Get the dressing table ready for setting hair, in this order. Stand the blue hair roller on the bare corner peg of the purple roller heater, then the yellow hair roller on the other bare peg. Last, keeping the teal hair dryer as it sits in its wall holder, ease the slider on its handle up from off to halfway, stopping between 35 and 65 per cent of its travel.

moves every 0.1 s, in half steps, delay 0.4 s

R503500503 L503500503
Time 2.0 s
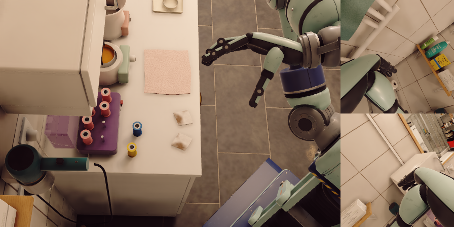C564 R538655341431534437431495573096t515488623i521606624m504606625r487607622e586681427 L609680257413524542537477590096t515512623i521394624m504394625r487393622e694702200

hold
Ri501500500r500489501
Ri502500500m501500500r500458494
Rm502500500r502436467
Rm502500500r503448447
Ri501500500r502477457
Rr501496478
Rr500499493
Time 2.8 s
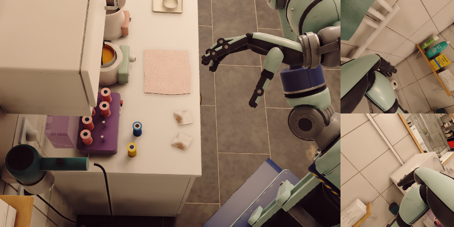C564 R539655341431534437431496573096t515488623i522605624m504606625r487578620e586682427 L609680257413524542537477590096t515512623i521394624m504394625r487393622e694702200

Ri500498501r500500495
R495512506501502498500t500504501i500493501m500496500r500501496
R483534512506504492500t500507501i500490501m500493500
R470558518509506487500t500510501i500489500m500490500
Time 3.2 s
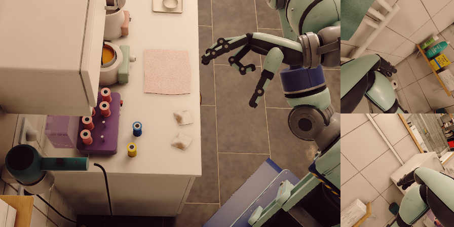C564 R539655341431534437431496573096t515488623i524605624m506606625r490540571e586682427 L609680257413524542537477590096t515512623i521394624m504394625r487393622e694702200

R460578525509506487500t500510501i500490500m500489500e480516502
R454592529509508487500t500510500i500490500m500489500e477524507
R457596530510508486500t500511500i500489500m500489500e479522506
R459598529510508484500t500511500i500490500m500489500e478520503
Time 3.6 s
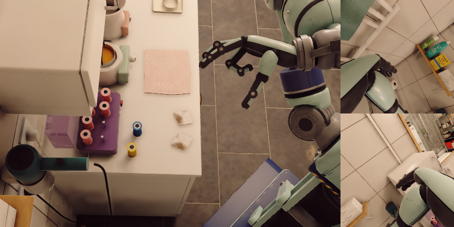C564 R536660342431538439433496574091t515493624i524596626m506601625r490540566e585683427 L610680257413524542537477590096t515512623i521394624m504394625r487393622e694702200

R459598529510508484500t500511500i500496500m500490500e490512503
R459600531512508484500t500504500i500497500m500495500e492510500
R460598533512510484500t500503500m500497500e480512498
R462602535512510484500t500501500i500498500m500498500e469518493
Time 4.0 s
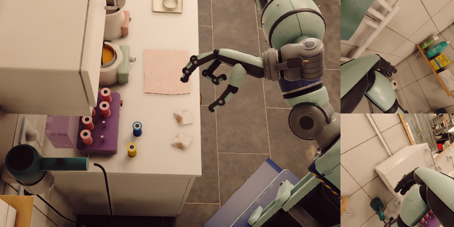C564 R526680347432549445436497577064t515506624i523583626m506587625r490540566e581691431 L609680257413524542537477590096t515512623i521394624m504394625r487393622e694702200

R462602535512510484500t500511499i500494499m500494499r500500498e466516492
R464604534512510484500t500502500i501500500m500499500r500499500e470510490
R466604533512510484500i500501500r500500501
R470604532514508483500r500500501
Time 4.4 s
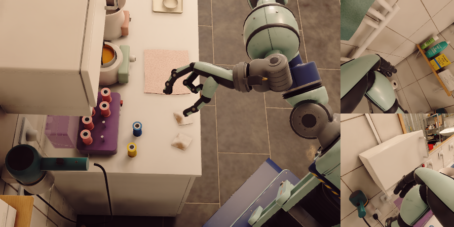C564 R518702353436560453440498580052t515513625i523579626m506580625r490540566e580698435 L610680257413524542537477590096t515512623i521394624m504394625r487393622e694702200

R472604532514508483500
R472604532512508484500t500499500
R474606531512510484500
R474606531512510484500
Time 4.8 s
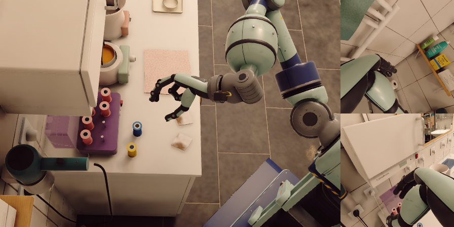C564 R510724359441571462445499584047t515516624i524578625m506578625r490540566e579703436 L609680257413524542537477590096t515512623i521394624m504394625r487393622e694702200

R476606530512508484500
R480606531510508484500
R482606531510508484500
R485608532510508486500
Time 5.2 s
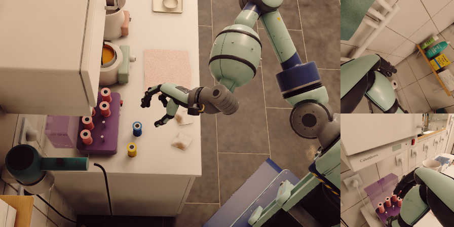C564 R504747365448581473450497587048t515515625i524578625m506578625r490540566e578702435 L609680257413524542537477590096t515512623i521394624m504394625r487393622e694702200

R485608532510506486500
R487608531510506486500
R489608531510506486500
R492604530509506489500
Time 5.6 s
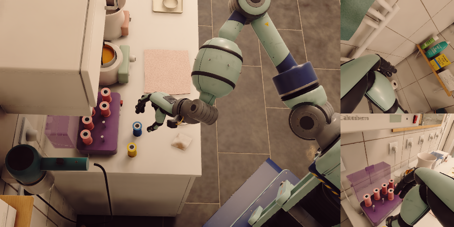C564 R500770372456588482455496589048t515515625i523578625m506578625r490540566e570703431 L609680257413524542537477590096t515512623i521394624m504394625r487393622e694702200

R496598528507506489500
R499582525506504492500
R500562521
R500538515
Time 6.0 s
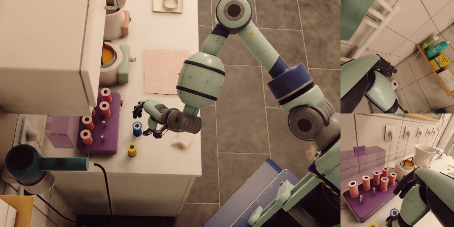C564 R497793378465593490459494591048t515515625i523578625m506578625r490540566e560711428 L609680257413524542537477590096t515512623i521394624m504394625r487393622e694702200

hold
hold
R502498501
hold
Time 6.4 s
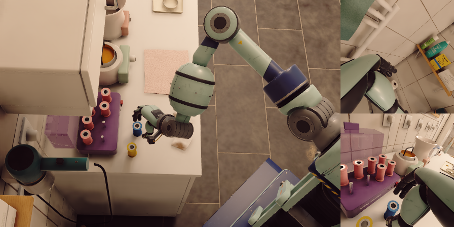C564 R497809383469595494461493592048t515515625i523578625m506578625r490540566e555719425 L609680257413524542537477590096t515512623i521394624m504394625r487393622e694702200

R497500511
R492504528
R490516535
R489534533
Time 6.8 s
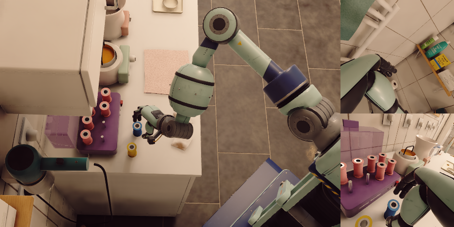C564 R497810383469595494461493592048t515515625i523578625m506578625r490540566e554720425 L609680257413524542537477590096t515512623i521394624m504394625r487393622e694702200

R494546523
R497552511
R501546504
R502536501
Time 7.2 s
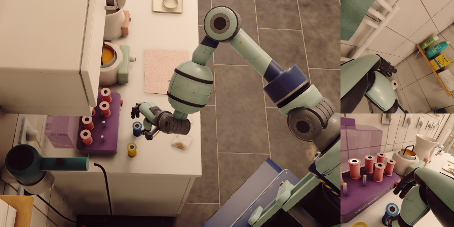C564 R495813387469595494461493592048t515515625i523578625m506578625r490540566e555718425 L609680257413524542537477590096t515512623i521394624m504394625r487393622e694702200

R502520501
hold
hold
hold
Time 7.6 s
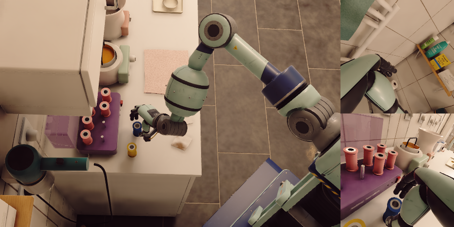C564 R494823389469595494461493592048t515515625i523578625m506578625r490540566e552724424 L609680257413524542537477590096t515512623i521394624m504394625r487393622e694702200

hold
hold
hold
R503498503
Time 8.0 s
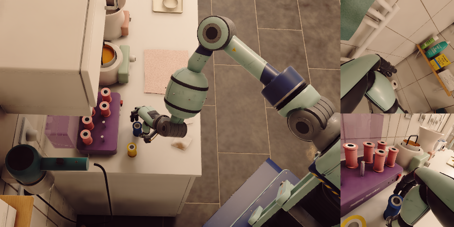C564 R494825389469595494461493592048t515515625i523578625m506578625r490540566e552726423 L609680257413524542537477590096t515512623i521394624m504394625r487393622e694702200

R504498505
hold
hold
R501498502t500501500
Rt500504500i500496500m500496500
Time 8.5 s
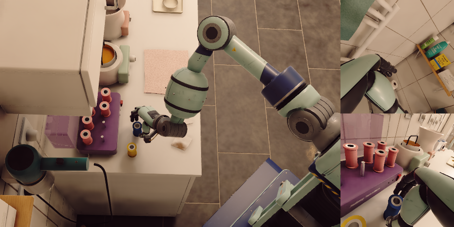C564 R494825389469595494461493592048t515515625i523578625m506578625r490540566e552726423 L609680257413524542537477590096t515512623i521394624m504394625r487393622e694702200

Rt500505500i500495500m500495500
Rt500505500i500495500m500495500
Rt500505500i500495500m500495500
Rt500504500i500495500m500495500
Rt500504500i500495500m500495500
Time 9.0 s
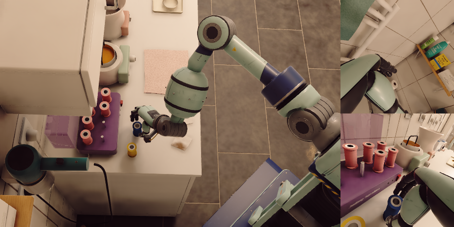C564 R494825390469595494461493592044t515517625i523577625m506577625r490540566e552726423 L609680257413524542537477590096t515512623i521394624m504394625r487393622e694702200

Rt500505500i500495500m500495500
Rt500505500i500495500m500495500
Rt500505500i500495500m500495500
Rt500499500i500500499m500495500
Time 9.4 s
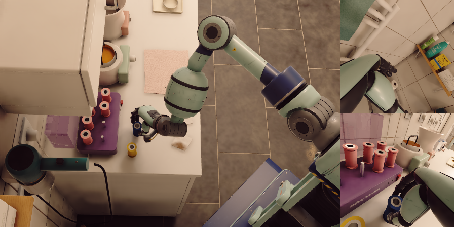C564 R494825390469595494461493592032t515523625i523570625m506570625r490540566e552726423 L609680257413524542537477590096t515512623i521394624m504394625r487393622e694702200

Rm500495500
Rt500507498i500496499m500499499
Rt501514497i499493499m500498498r500500497
Rt500513497i499494499
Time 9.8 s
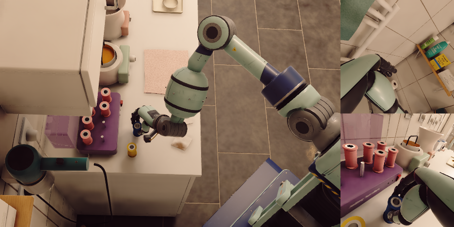C564 R494825390469595494461493592025t515525625i524567626m506565626r490540566e552726423 L609680257413524542537477590096t515512623i521394624m504394625r487393622e694702200

R502488501i499494499m500496499r500500497
R503470503t501512497m500495498r500500497
R501444504501492502500i499493498
R501424504501482502500r500500497e520460511
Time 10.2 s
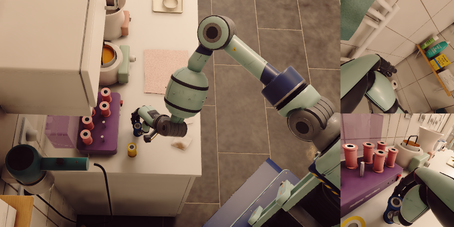C564 R494825390469595494461493592024t515526624i524566625m506564625r490540565e552726423 L609680257413524542537477590096t515512623i521394624m504394625r487393622e694702200

R501410504500474500500r500501497e532444515
R497400505500470500500t502512497
R477408499500470500500t502513497r500501497
R446430487500468500500
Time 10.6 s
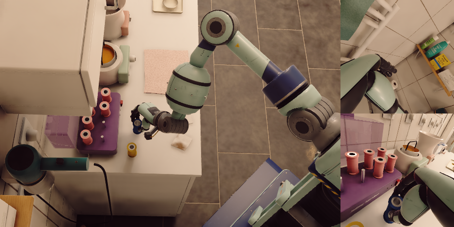C564 R494817390469595493457493590023t515527624i524566625m506564625r490540561e553721424 L609680257413524542537477590096t515512623i521394624m504394625r487393622e694702200

R424460477500468500500i499493498m500494498r500501498 L501498502
R418486477500470500500
R429500480498474501500t501515496i499492498r500501499
R445504485498478501500r500501499
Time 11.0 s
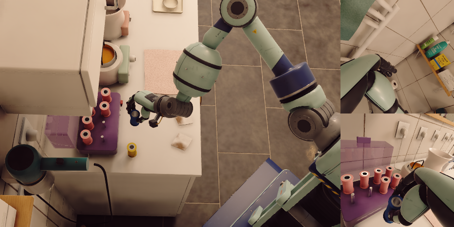C564 R491798389471595487440493579023t515527624i524566625m506564625r490541558e563705427 L610680257413524542537477590096t515512623i521394624m504394625r487393622e694702200

R469500493501486502500
R489498499501494502500
hold
hold
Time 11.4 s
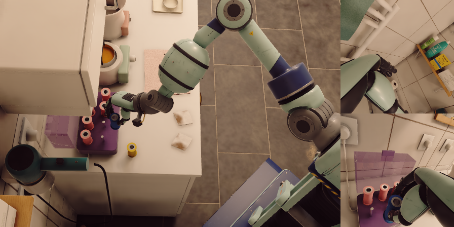C564 R475795383475595481424493565023t515527624i524565625m506564625r490542556e561707427 L609680257413524542537477590096t515512623i521394624m504394625r487393622e694702200

hold
hold
hold
R505500503
hold
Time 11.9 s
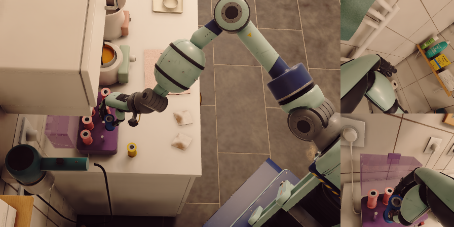C564 R472795382476595480422493562023t515527624i524565625m506564625r490543555e559709426 L609680257413524542537477590096t515512623i521394624m504394625r487393622e694702200

R502500501
hold
hold
R492500494
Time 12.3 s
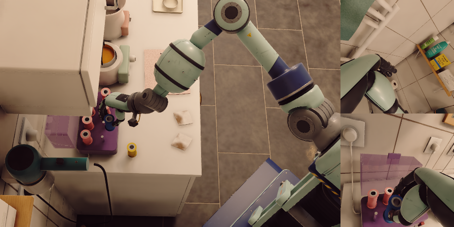C564 R472796382476595480422493562023t515527624i524565625m506564625r490543555e559709426 L609680257413524542537477590096t515512623i521394624m504394625r487393622e694702200

R483502484502500499500
R476506478
R475510479504500499500
R480516483
R488520487
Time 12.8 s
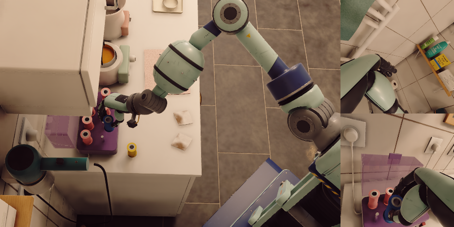C564 R470796381476595480422493562023t515527624i524565625m506564625r490543555e559710426 L609680257413524542537477590096t515512623i521394624m504394625r487393622e694702200

R494518494
R499516498t502515497i498491498
R502514501
R502516501
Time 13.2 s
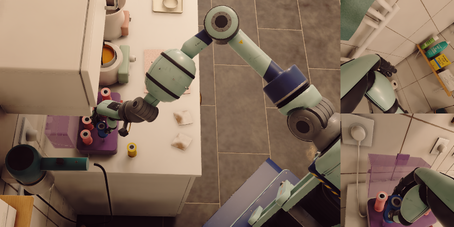C564 R465799377477596482422493562023t515527624i524565625m506564625r490543555e554718424 L609680257413524542537477590096t515512623i521394624m504394625r487393622e694702200

R501518504
R503520503500500500500
R503526503
R502530501
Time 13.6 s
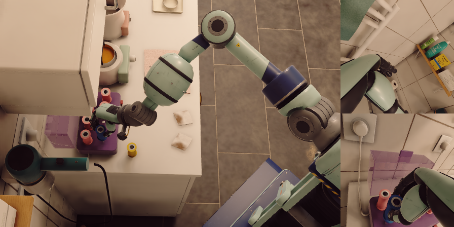C564 R465803376477596482422492562022t515527625i524565625m506564625r490543555e552722423 L609680257413524542537477590096t515512623i521394624m504394625r487393622e694702200

R502532501
R503528503
R503522503
R503514503
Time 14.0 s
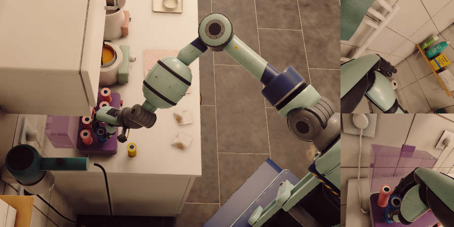C564 R465808376477596482422493562022t516527625i524565625m506564625r490543555e551725423 L609680257413524542537477590096t515512623i521394624m504394625r487393622e694702200

R503506503
hold
hold
hold
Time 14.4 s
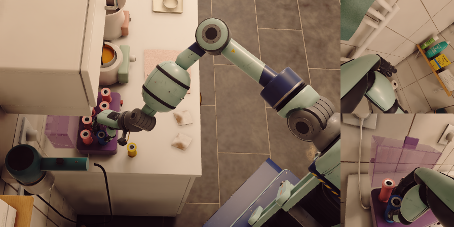C564 R465814376477596482422493562022t516527625i524565625m506564625r490543555e550728422 L609680257413524542537477590096t515512623i521394624m504394625r487393622e694702200

Rt501511497i499493498m500496499
Rt500504499i500498499m500498499
Rt500499500i500501500m500501500
hold
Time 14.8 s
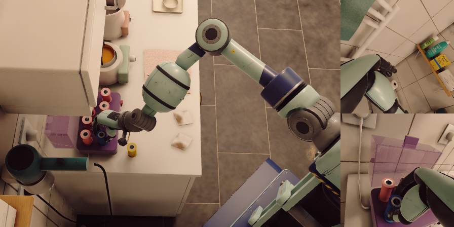C564 R465814376477596482422493562022t516527625i524565626m506564625r490543555e550729422 L610680257413524542537477590096t515512623i521394624m504394625r487393622e694702200

Rt500499500i500501500m500501500
Rt500499500i500501500m500501500
Rt500497500i500503500m500503500
Rt500494500i500506500m500507500r500499503
Rt499492500i499508500m500509500r500499505
Rt499491500i499509500m500510500r500499506
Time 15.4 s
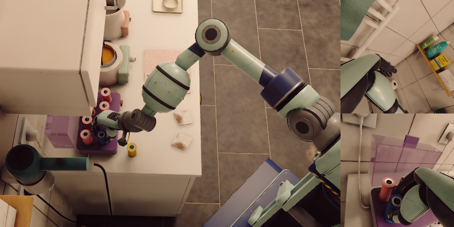C564 R465814376477596482422493562026t516525625i524567626m506566625r490543555e550729422 L609680257413524542537477590096t515512623i521394624m504394625r487393622e694702200

Rt499494500r500499505
Ri500503500r500499505
Rr500499504
Rr500499503
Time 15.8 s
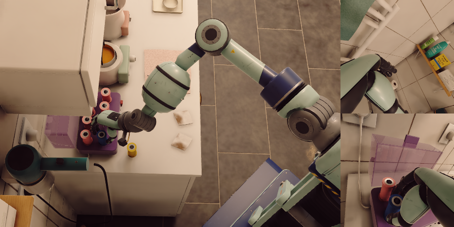C564 R465814376477596482422493562040t515519625i524574626m506574625r490542559e550729422 L609680257413524542537477590096t515512623i521394624m504394625r487393622e694702200

R503496503
R503478503
R504456501
R509432501
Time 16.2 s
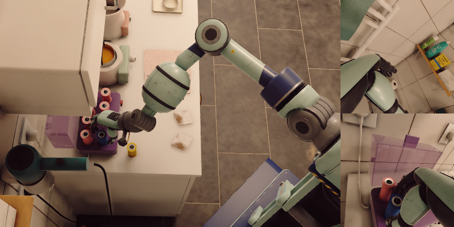C564 R465814376477596482422493562049t515514625i524579626m506579625r490541565e550729422 L609680257413524542537477590096t515512623i521394624m504394625r487393622e694702200

R522424497500502500500
R552440486498504501500
R582470475498506501500
R598498470499508502500
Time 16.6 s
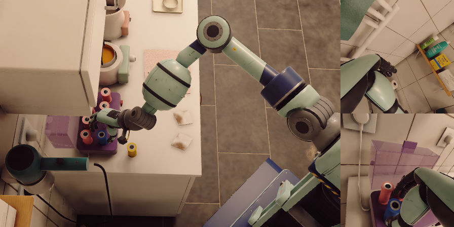C564 R465809376477596482422493562049t515514625i524579626m506579625r490540566e551726422 L609680257413524542537477590096t515512623i521394624m504394625r487393622e694702200

R596518471499510502500
R584538474498510501500
R567550479498508501500
R545552488500508500500
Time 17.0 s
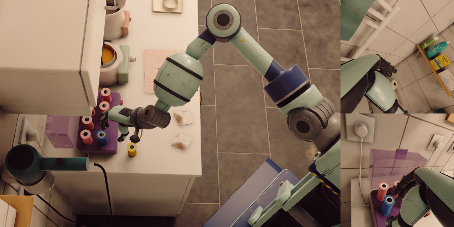C564 R477799372476595482424493565049t515514625i524579626m506579625r490540566e555716424 L609680257413524542537477590096t515512623i521394624m504394625r487393622e694702200

R527544494500506500500
R514526498
hold
hold
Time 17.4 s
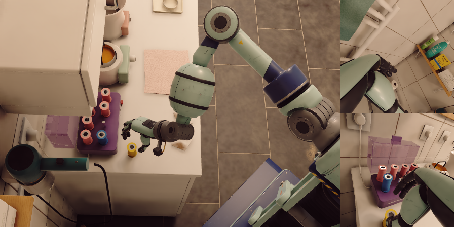C564 R493806367473595483429493570049t515514625i524579626m506579625r490540566e554718424 L609680257413524542537477590096t515512623i521394624m504394625r487393622e694702200

hold
hold
hold
hold
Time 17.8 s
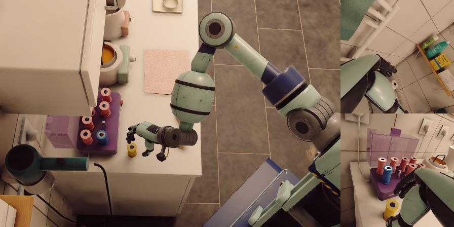C564 R495811366473595483430493571049t515514625i524579626m506579625r490540566e552723423 L609680257413524542537477590096t515512623i521394624m504394625r487393622e694702200

R499498504
hold
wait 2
R491502513
R481510520
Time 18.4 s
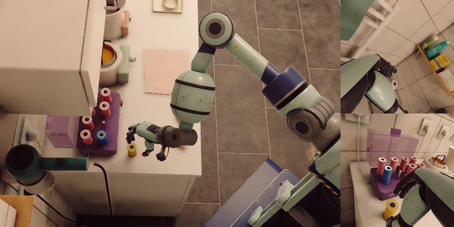C564 R495811366473595483430493571049t515514625i524579626m506579625r490540566e552723423 L609680257413524542537477590096t515512623i521394624m504394625r487393622e694702200

R480526523
R484542517
R491548511
R497546505
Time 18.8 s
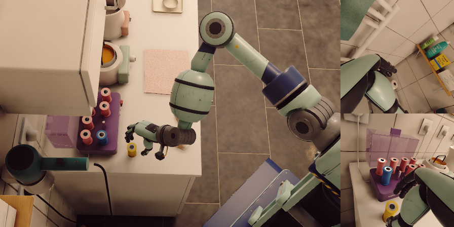C564 R493812367473595483430493571049t515514625i524579626m506579625r490540566e552722423 L609680257413524542537477590096t515512623i521394624m504394625r487393622e694702200

R503538503
R505528503
R503514503
hold
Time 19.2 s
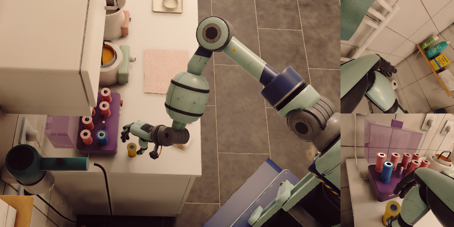C564 R490820370473595483430493571049t515514625i524579626m506579625r490540566e551726422 L609680257413524542537477590096t515512623i521394624m504394625r487393622e694702200

hold
hold
Rt500504500i500496500m500496500
Rt500506500i500495500m500495500
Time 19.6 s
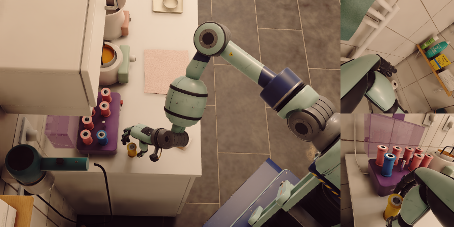C564 R490825370473595483430493571049t515514625i524579626m506579625r490540566e550731422 L609680257413524542537477590096t515512623i521394624m504394625r487393622e694702200

Ri500495500m500495500
Rt500506500i500494500m500495500
Rt500505500i500494500m500495500
Rt500505500i500494500m500495500
Rt500506500i500494500m500495500
Rt500506500i500494500m500495500
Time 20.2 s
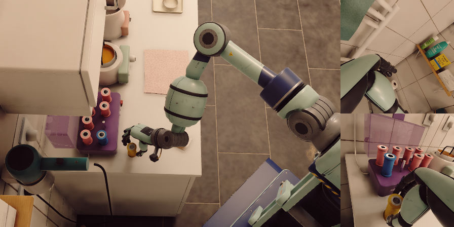C564 R490825370473595483430493571040t515519625i524574626m506574625r490540566e550731422 L609680257413524542537477590096t515512623i521394624m504394625r487393622e694702200

Rt500501500i500499500m500495500
Rm500495500
Rt501506499i500496499m500499500
Rt501513497i499493498m500498498r500500499
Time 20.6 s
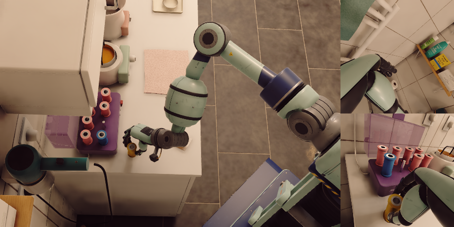C564 R490825370473595483430493571028t515524625i524567626m506568625r490540566e550731422 L609680257413524542537477590096t515512623i521394624m504394625r487393622e694702200

Rt501516496i499492498m500497498r500500497
Rt501514496m500496498
R503488503m500495498r500500497
R503468503r500500497
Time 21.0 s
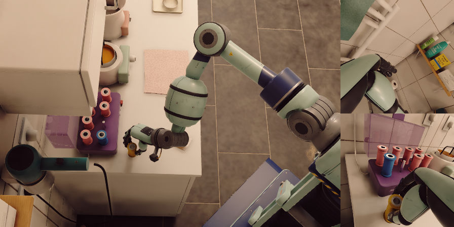C564 R490825370473595483430493571026t515524625i524566626m506564626r490540566e550731422 L609680257413524542537477590096t515512623i521394624m504394625r487393622e694702200

R501440502500498500500i499492498
R501416502500496500500r500500497
R497402509498494501500t502513497r500501497
R490394522498492501500t502514497e526444511
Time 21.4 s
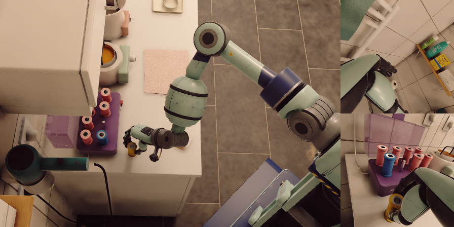C564 R490825370473595483430493571023t514527625i524565626m506565625r490540563e550731422 L609680257413524542537477590096t515512623i521394624m504394625r487393622e694702200

R474410544500492500500i498492498m500494498r500501498
R455440570500492500500t502515496i498491498r500501498
R443472587500492500500
R441492587501492502500t502516496r500501499
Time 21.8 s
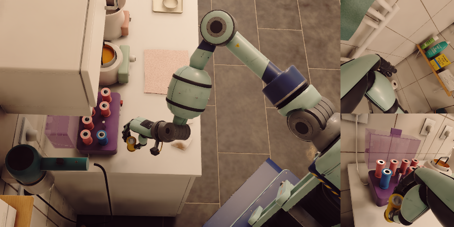C564 R490809370474595482429493570023t514527624i524565626m506565625r490540559e553718424 L609680257413524542537477590096t515512623i521394624m504394625r487393622e694702200

R450502576501492502500m500493498r500501499
R462502560500494500500i499490497
R478500538500496500500
R491498519
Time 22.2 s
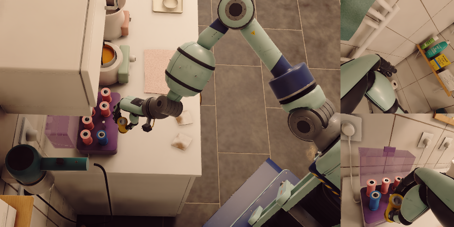C564 R481796382475595481425493566023t515527625i524565626m506565625r490542557e562704426 L610680257413524542537477590096t515512623i521394624m504394625r487393622e694702200

hold
R502498501501500502500
hold
hold
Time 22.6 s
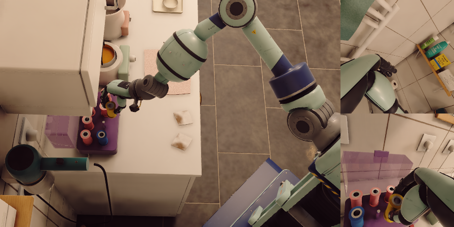C564 R472797395476595480422494562023t515527625i525565626m507565625r490543556e562703426 L609680257413524542537477590096t515512623i521394624m504394625r487393622e694702200

R494502494
R485502484
R478506477502500499500
R477510480t503517495
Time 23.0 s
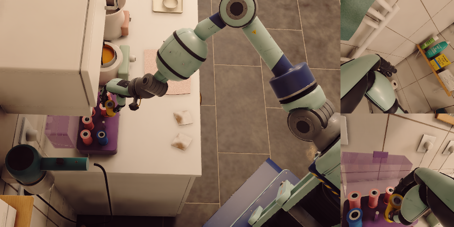C564 R472796395476595480422493562023t515527625i525565626m507565625r490543556e562703426 L609680257413524542537477590096t515512623i521394624m504394625r487393622e694702200

R482518482502500499500
R488520489
R496518495
R500514500
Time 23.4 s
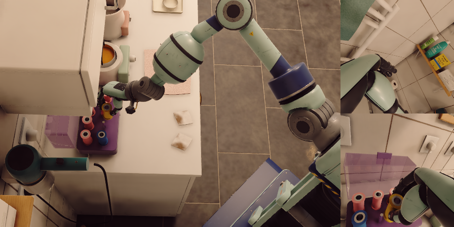C564 R469797392476595480422493562023t515527625i525565626m507565625r490543556e560706425 L609680257413524542537477590096t515512623i521394624m504394625r487393622e694702200

R501512502
R502514501
R502518501
R502522501
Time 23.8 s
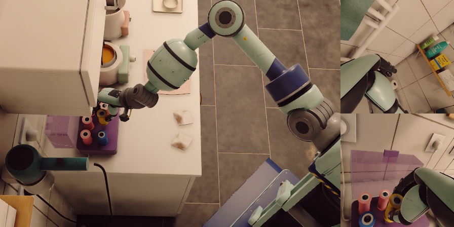C564 R465801389476595481422493562023t515527625i525565626m507565625r490543556e556712424 L609680257413524542537477590096t515512623i521394624m504394625r487393622e694702200

R502526501
R503532503
R503532503
R502530501
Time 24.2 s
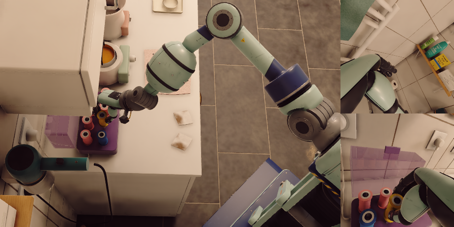C564 R465805389476595481422493562023t515527625i525565626m507565625r490543556e555714424 L609680257413524542537477590096t515512623i521394624m504394625r487393622e694702200

R502522501
R502514501
hold
hold
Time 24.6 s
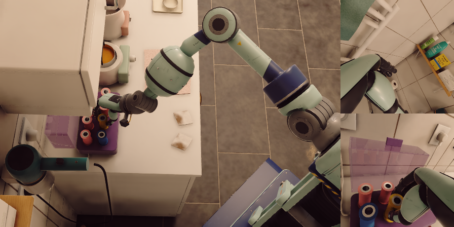C564 R465811389476595481422493562023t515527625i525565626m507565625r490543556e553718424 L609680257413524542537477590096t515512623i521394624m504394625r487393622e694702200

Rt503516496m499493497
hold
Rt502512497i498493498m500495498
Rt500504500i499498500m500499500
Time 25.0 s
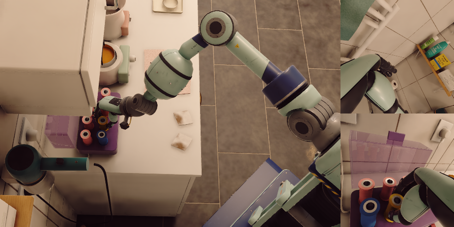C564 R465814389476595481422493562022t515527624i525565626m507565625r490543556e553721423 L609680257413524542537477590096t515512623i521394624m504394625r487393622e694702200

Rt499499500i500501500m501501500
hold
Rt499499500i500501500m500501500
Rt499499500i500502500m500501500
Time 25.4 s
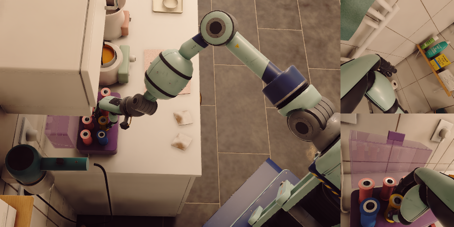C564 R465815389476595481422493562022t516527625i524564626m506564625r490543556e553721423 L609680257413524542537477590096t515512623i521394624m504394625r487393622e694702200

R503500503t499497499i500504500m500504500
Rt499494499i500508499m500507500r500499503
Rt500492499i500509499m500509500r500498506
Rt500491500i499510500m500509500r500497507
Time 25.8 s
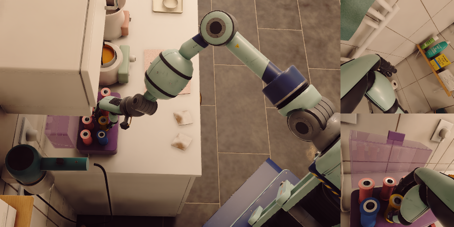C564 R465815389476595481422493562025t516525625i525566626m507566625r490543556e553721423 L609680257413524542537477590096t515512623i521394624m504394625r487393622e694702200

Rt500495500i499506500r500499506
Rr500500504
Rr500500503
hold
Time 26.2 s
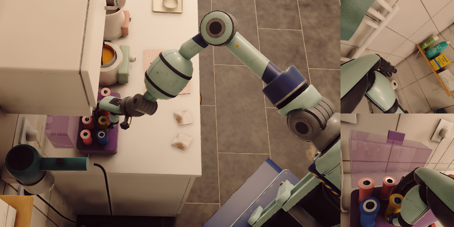C564 R465815389476595481422493562038t515520624i524573625m507573625r490542558e553721423 L609680257413524542537477590096t515512623i521394624m504394625r487393622e694702200

R502494501
R502476501
R504454501
R506428500
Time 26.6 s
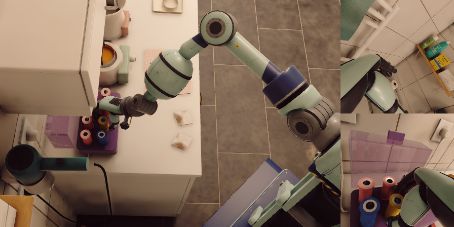C564 R465815389476595481422493562049t515515624i523579625m507579625r490540565e553721423 L609680257413524542537477590096t515512623i521394624m504394625r487393622e694702200

R513412494
R528406481502494501500
R546410465507488504500
R559418453508486506500
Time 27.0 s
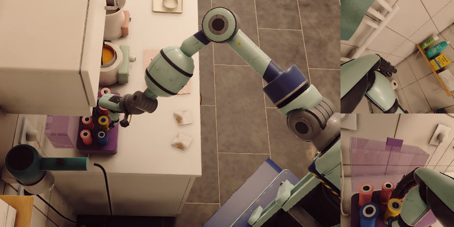C564 R465809389476595481422493562049t515515624i523579625m507579625r490540566e554718424 L609680257413524542537477590096t515512623i521394624m504394625r487393622e694702200

R567428446508484506500
R568430443510482505500e515480500
R563426445510482505500
R553418448510482505500
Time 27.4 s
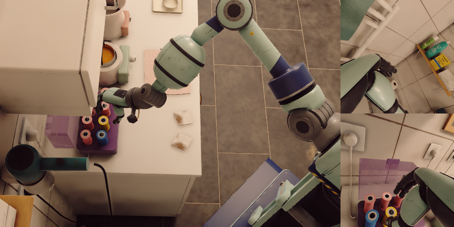C564 R472790383475595483419489558049t515515624i523579625m507579625r490540566e560705425 L609680257413524542537477590096t515512623i521394624m504394625r487393622e694702200

R544408451510482505500
R535402456510480505500
R528398460510480505500
R520394464511480507500
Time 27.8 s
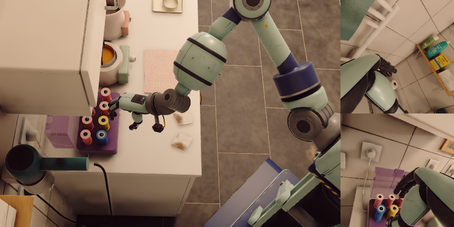C564 R485775372473595486413482546049t515515624i523579625m507579625r490540566e568695426 L609680257413524542537477590096t515512623i521394624m504394625r487393622e694702200

R515394468511480507500
R511392469508480506500
R507392469508480506500e492480480
R500394465511482507500e473492479
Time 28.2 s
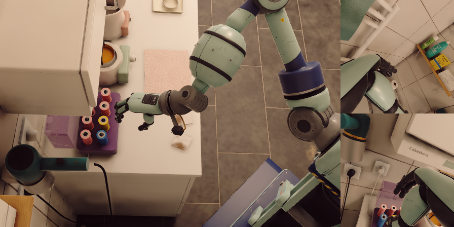C564 R491754362470595490409475532049t515515624i523579625m507579625r490540566e576686425 L609680257413524542537477590096t515512623i521394624m504394625r487393622e694702200

R488400460511482507500
R468414451510482505500
R450428440508482506500
R434452435508482506500
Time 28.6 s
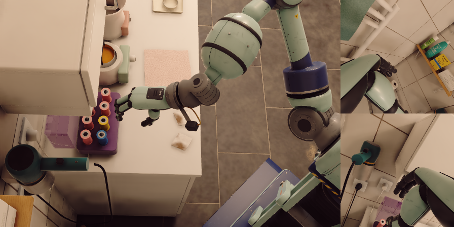C564 R493732355467594492407469517049t515515624i523579625m507579625r490540566e583680424 L610680257413524542537477590096t515512623i521394624m504394625r487393622e694702200

R424470436508484506500
R422484442506488506500
R430492450504490507500
R447496464e437502430
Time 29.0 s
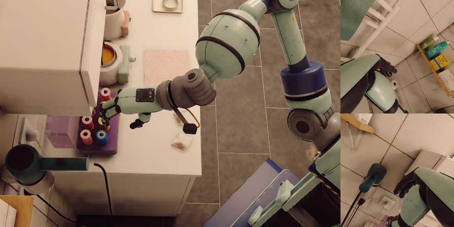C564 R484715343464593495407464503049t515515624i523579625m507579625r490540566e578677418 L609680257413524542537477590096t515512623i521394624m504394625r487393622e694702200

R463498476e441512445
R480498489e456510459
hold
hold
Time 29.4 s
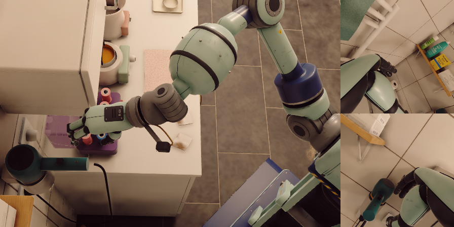C564 R469713331462592496408462493049t515515624i523579625m507579625r490540566e566674405 L609680257413524542537477590096t515512623i521394624m504394625r487393622e694702200

hold
R504498505500500500500
hold
Rt505502501i500504500m500501500
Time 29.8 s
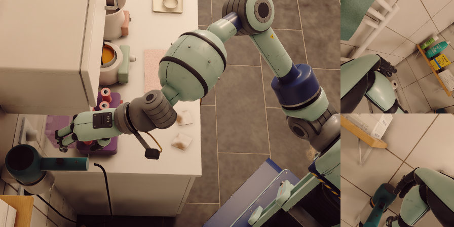C564 R464712328461592496408461493049t515515624i523579625m507579625r490540566e560676401 L609680257413524542537477590096t515512623i521394624m504394625r487393622e694702200

Rt528515499i501516499m500513502r500499507
Rt549538487i503545488m499539500r499508533
Rt549559469i503553478m498559488r495549553
R505498503t522568456i502544475m498556477r493594533
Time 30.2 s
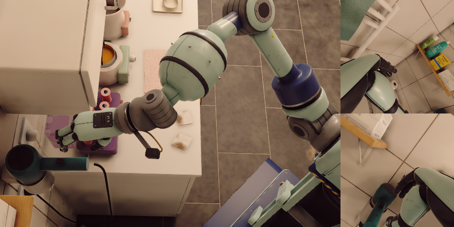C564 R464712328461592496408461493049t515515624i523579625m507579625r490540566e560676401 L609680257413524542537477590096t515512623i521394624m504394625r487393622e694702200

Rt494555461m498535478r494592501
Rt485532477i500509491m499515487
Rt493510492i499499501m500504497
Rt497494506i493478519m499483512r500495504
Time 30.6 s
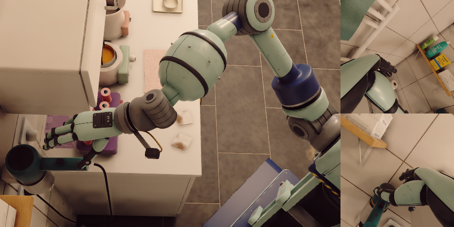C564 R464712328461592496408461493054t570559606i526628611m506628622r488563614e560676401 L609680257413524542537477590096t515512623i521394624m504394625r487393622e694702200

R504498505t493479513i490445530m499429519r502456518
Rt481465512i492419523m501399487r505413500
Rt469457501i497430508m503417459r507414462
Rt472463493i500461498m503461456r505447451
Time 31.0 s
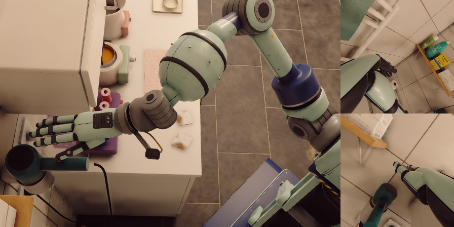C564 R465713328461592496408461493029t561601575i526640600m504651605r483639602e560676401 L609680257413524542537477590096t515512623i521394624m504394625r487393622e694702200

Rt481476494
Rt490488497i500497499m500498493
Rt496495498i500496499m500500495r500499494
R499508502t497498498i500496499r500500495
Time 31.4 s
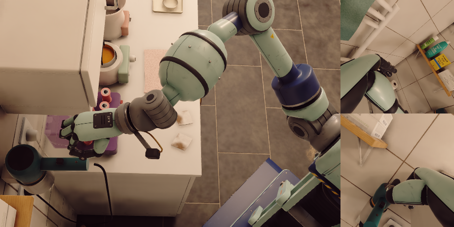C564 R465713328461592496408461493000t537563587i517558627m506547590r489545591e560676401 L609680257413524542537477590096t515512623i521394624m504394625r487393622e694702200

R493526498i501496499
R486544494
R481554491i500499500
R479550492
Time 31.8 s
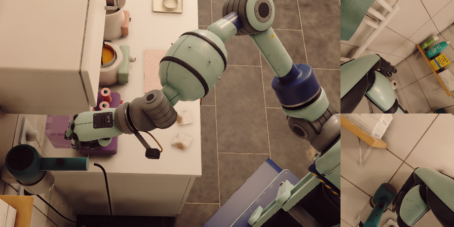C564 R465713328461592496408461493000t522545581i517551625m506543576r490540569e560676401 L609680257413524542537477590096t515512623i521394624m504394625r487393622e694702200

R480538496
R485520500
hold
hold
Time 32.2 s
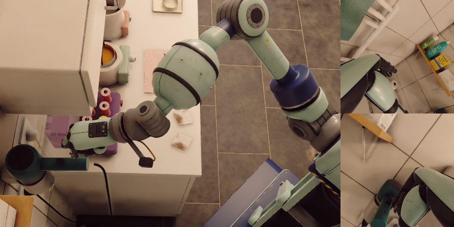C564 R461722326461592496408461493000t521545580i517548625m506544574r490540567e557678399 L609680257413524542537477590096t515512623i521394624m504394625r487393622e694702200

hold
hold
hold
hold
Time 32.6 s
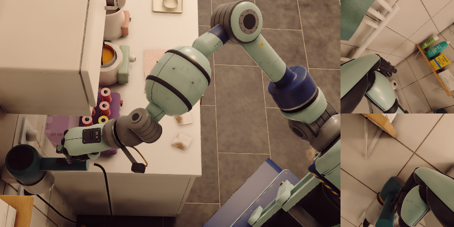C564 R458726325461592496408461493000t521544580i517547624m506544574r490540567e554680397 L609680257413524542537477590096t515512623i521394624m504394625r487393622e694702200

R506498505
hold
hold
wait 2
R495500504
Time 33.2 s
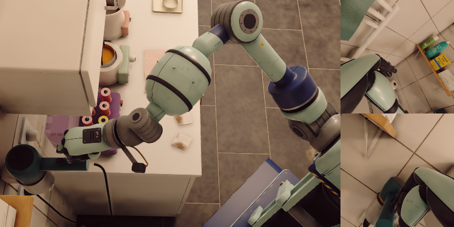C564 R458726325461592496408461493000t521544580i517547624m506544574r490540567e554680397 L609680257413524542537477590096t515512623i521394624m504394625r487393622e694702200

R489500504
R487498504
R489498505
R491498505
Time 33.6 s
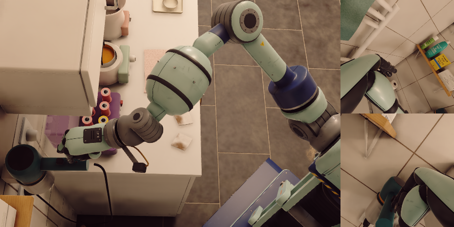C564 R458726325461592496408461493000t521544580i517547624m506544574r490540567e554680397 L609680257413524542537477590096t515512623i521394624m504394625r487393622e694702200

R493498504
R495496504
R495498506
R495498506i499503501
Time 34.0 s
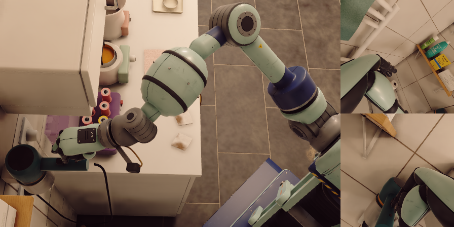C564 R455727325461592496408461493000t521544580i517546624m506544574r490540567e553680396 L609680257413524542537477590096t515512623i521394624m504394625r487393622e694702200

R497500505i499504501
hold
R503498503i500501500
hold
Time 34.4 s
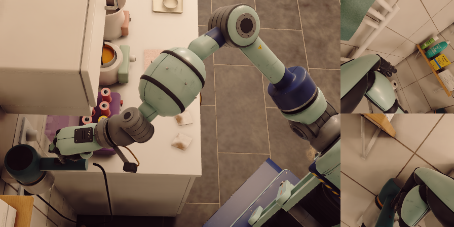C564 R453726325461592496408461493000t521544580i518546624m506544574r490540567e552680395 L609680257413524542537477590096t515512623i521394624m504394625r487393622e694702200

hold
Ri500502501
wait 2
R516488505
R531478505
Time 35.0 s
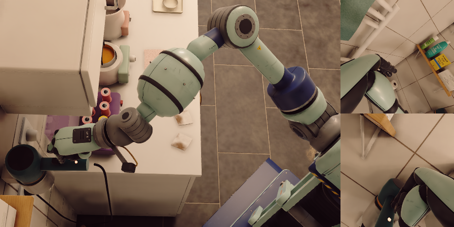C564 R453727325461592496408461493000t521544580i518546624m506544574r490540567e552680394 L609680257413524542537477590096t515512623i521394624m504394625r487393622e694702200

R549466504
R564462505
R580460507
R591464512
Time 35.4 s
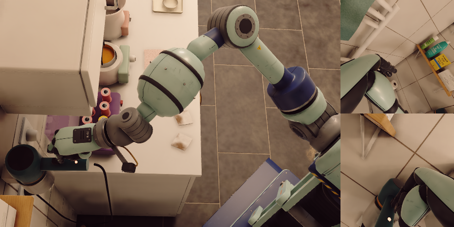C564 R453726325461592496408461493000t521544580i518548625m506544574r490540567e552680395 L609680257413524542537477590096t515512623i521394624m504394625r487393622e694702200

R597470516
R598478518
R589484517
R577488514
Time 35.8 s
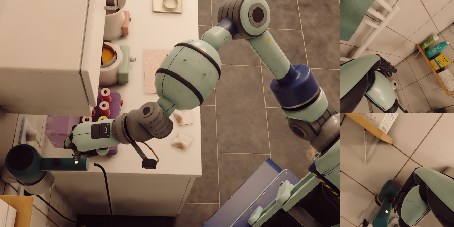C564 R465719325461592495408461493000t521544580i518548625m506544574r490540567e559677400 L609680257413524542537477590096t515512623i521394624m504394625r487393622e694702200

R559490513
R543492510
R525496507
hold
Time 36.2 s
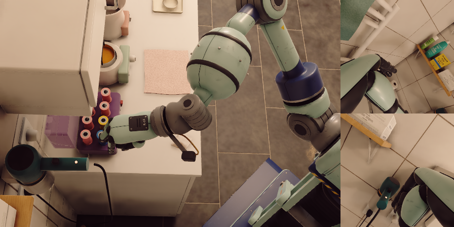C564 R484714328460592495409460493000t521544580i518548625m506544574r490540567e569674409 L609680257413524542537477590096t515512623i521394624m504394625r487393622e694702200

hold
R501498504
hold
hold
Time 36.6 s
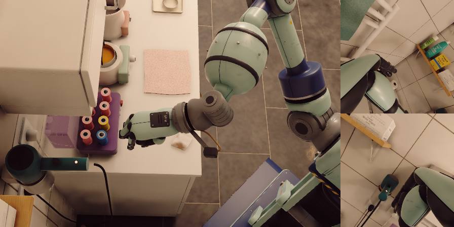C564 R494713329461592496408461493000t521544580i518548625m506544574r490540567e574674412 L609680257413524542537477590096t515512623i521394624m504394625r487393622e694702200

hold
hold
hold
hold
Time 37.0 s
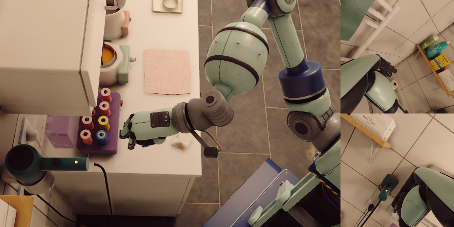C564 R494713329461592496408461493000t521544580i518548625m506544574r490540567e574674412 L609680257413524542537477590096t515512623i521394624m504394625r487393622e694702200

hold
hold
hold
hold
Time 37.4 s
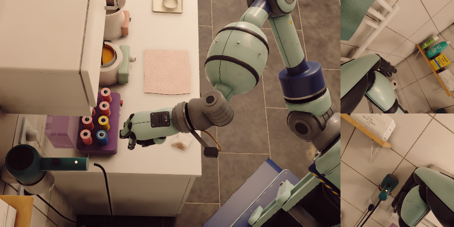C564 R494713329461592496408461493000t521544580i518548625m506544574r490540567e574674412 L609680257413524542537477590096t515512623i521394624m504394625r487393622e694702200

hold
hold
hold
hold
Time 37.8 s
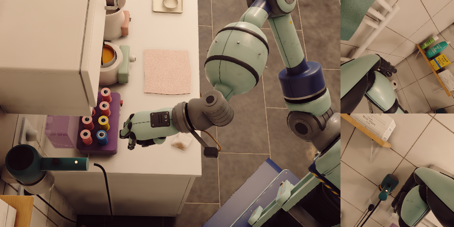C564 R494713329461592496408461493000t521544580i518548625m506544574r490540567e574674412 L609680257413524542537477590096t515512623i521394624m504394625r487393622e694702200

done
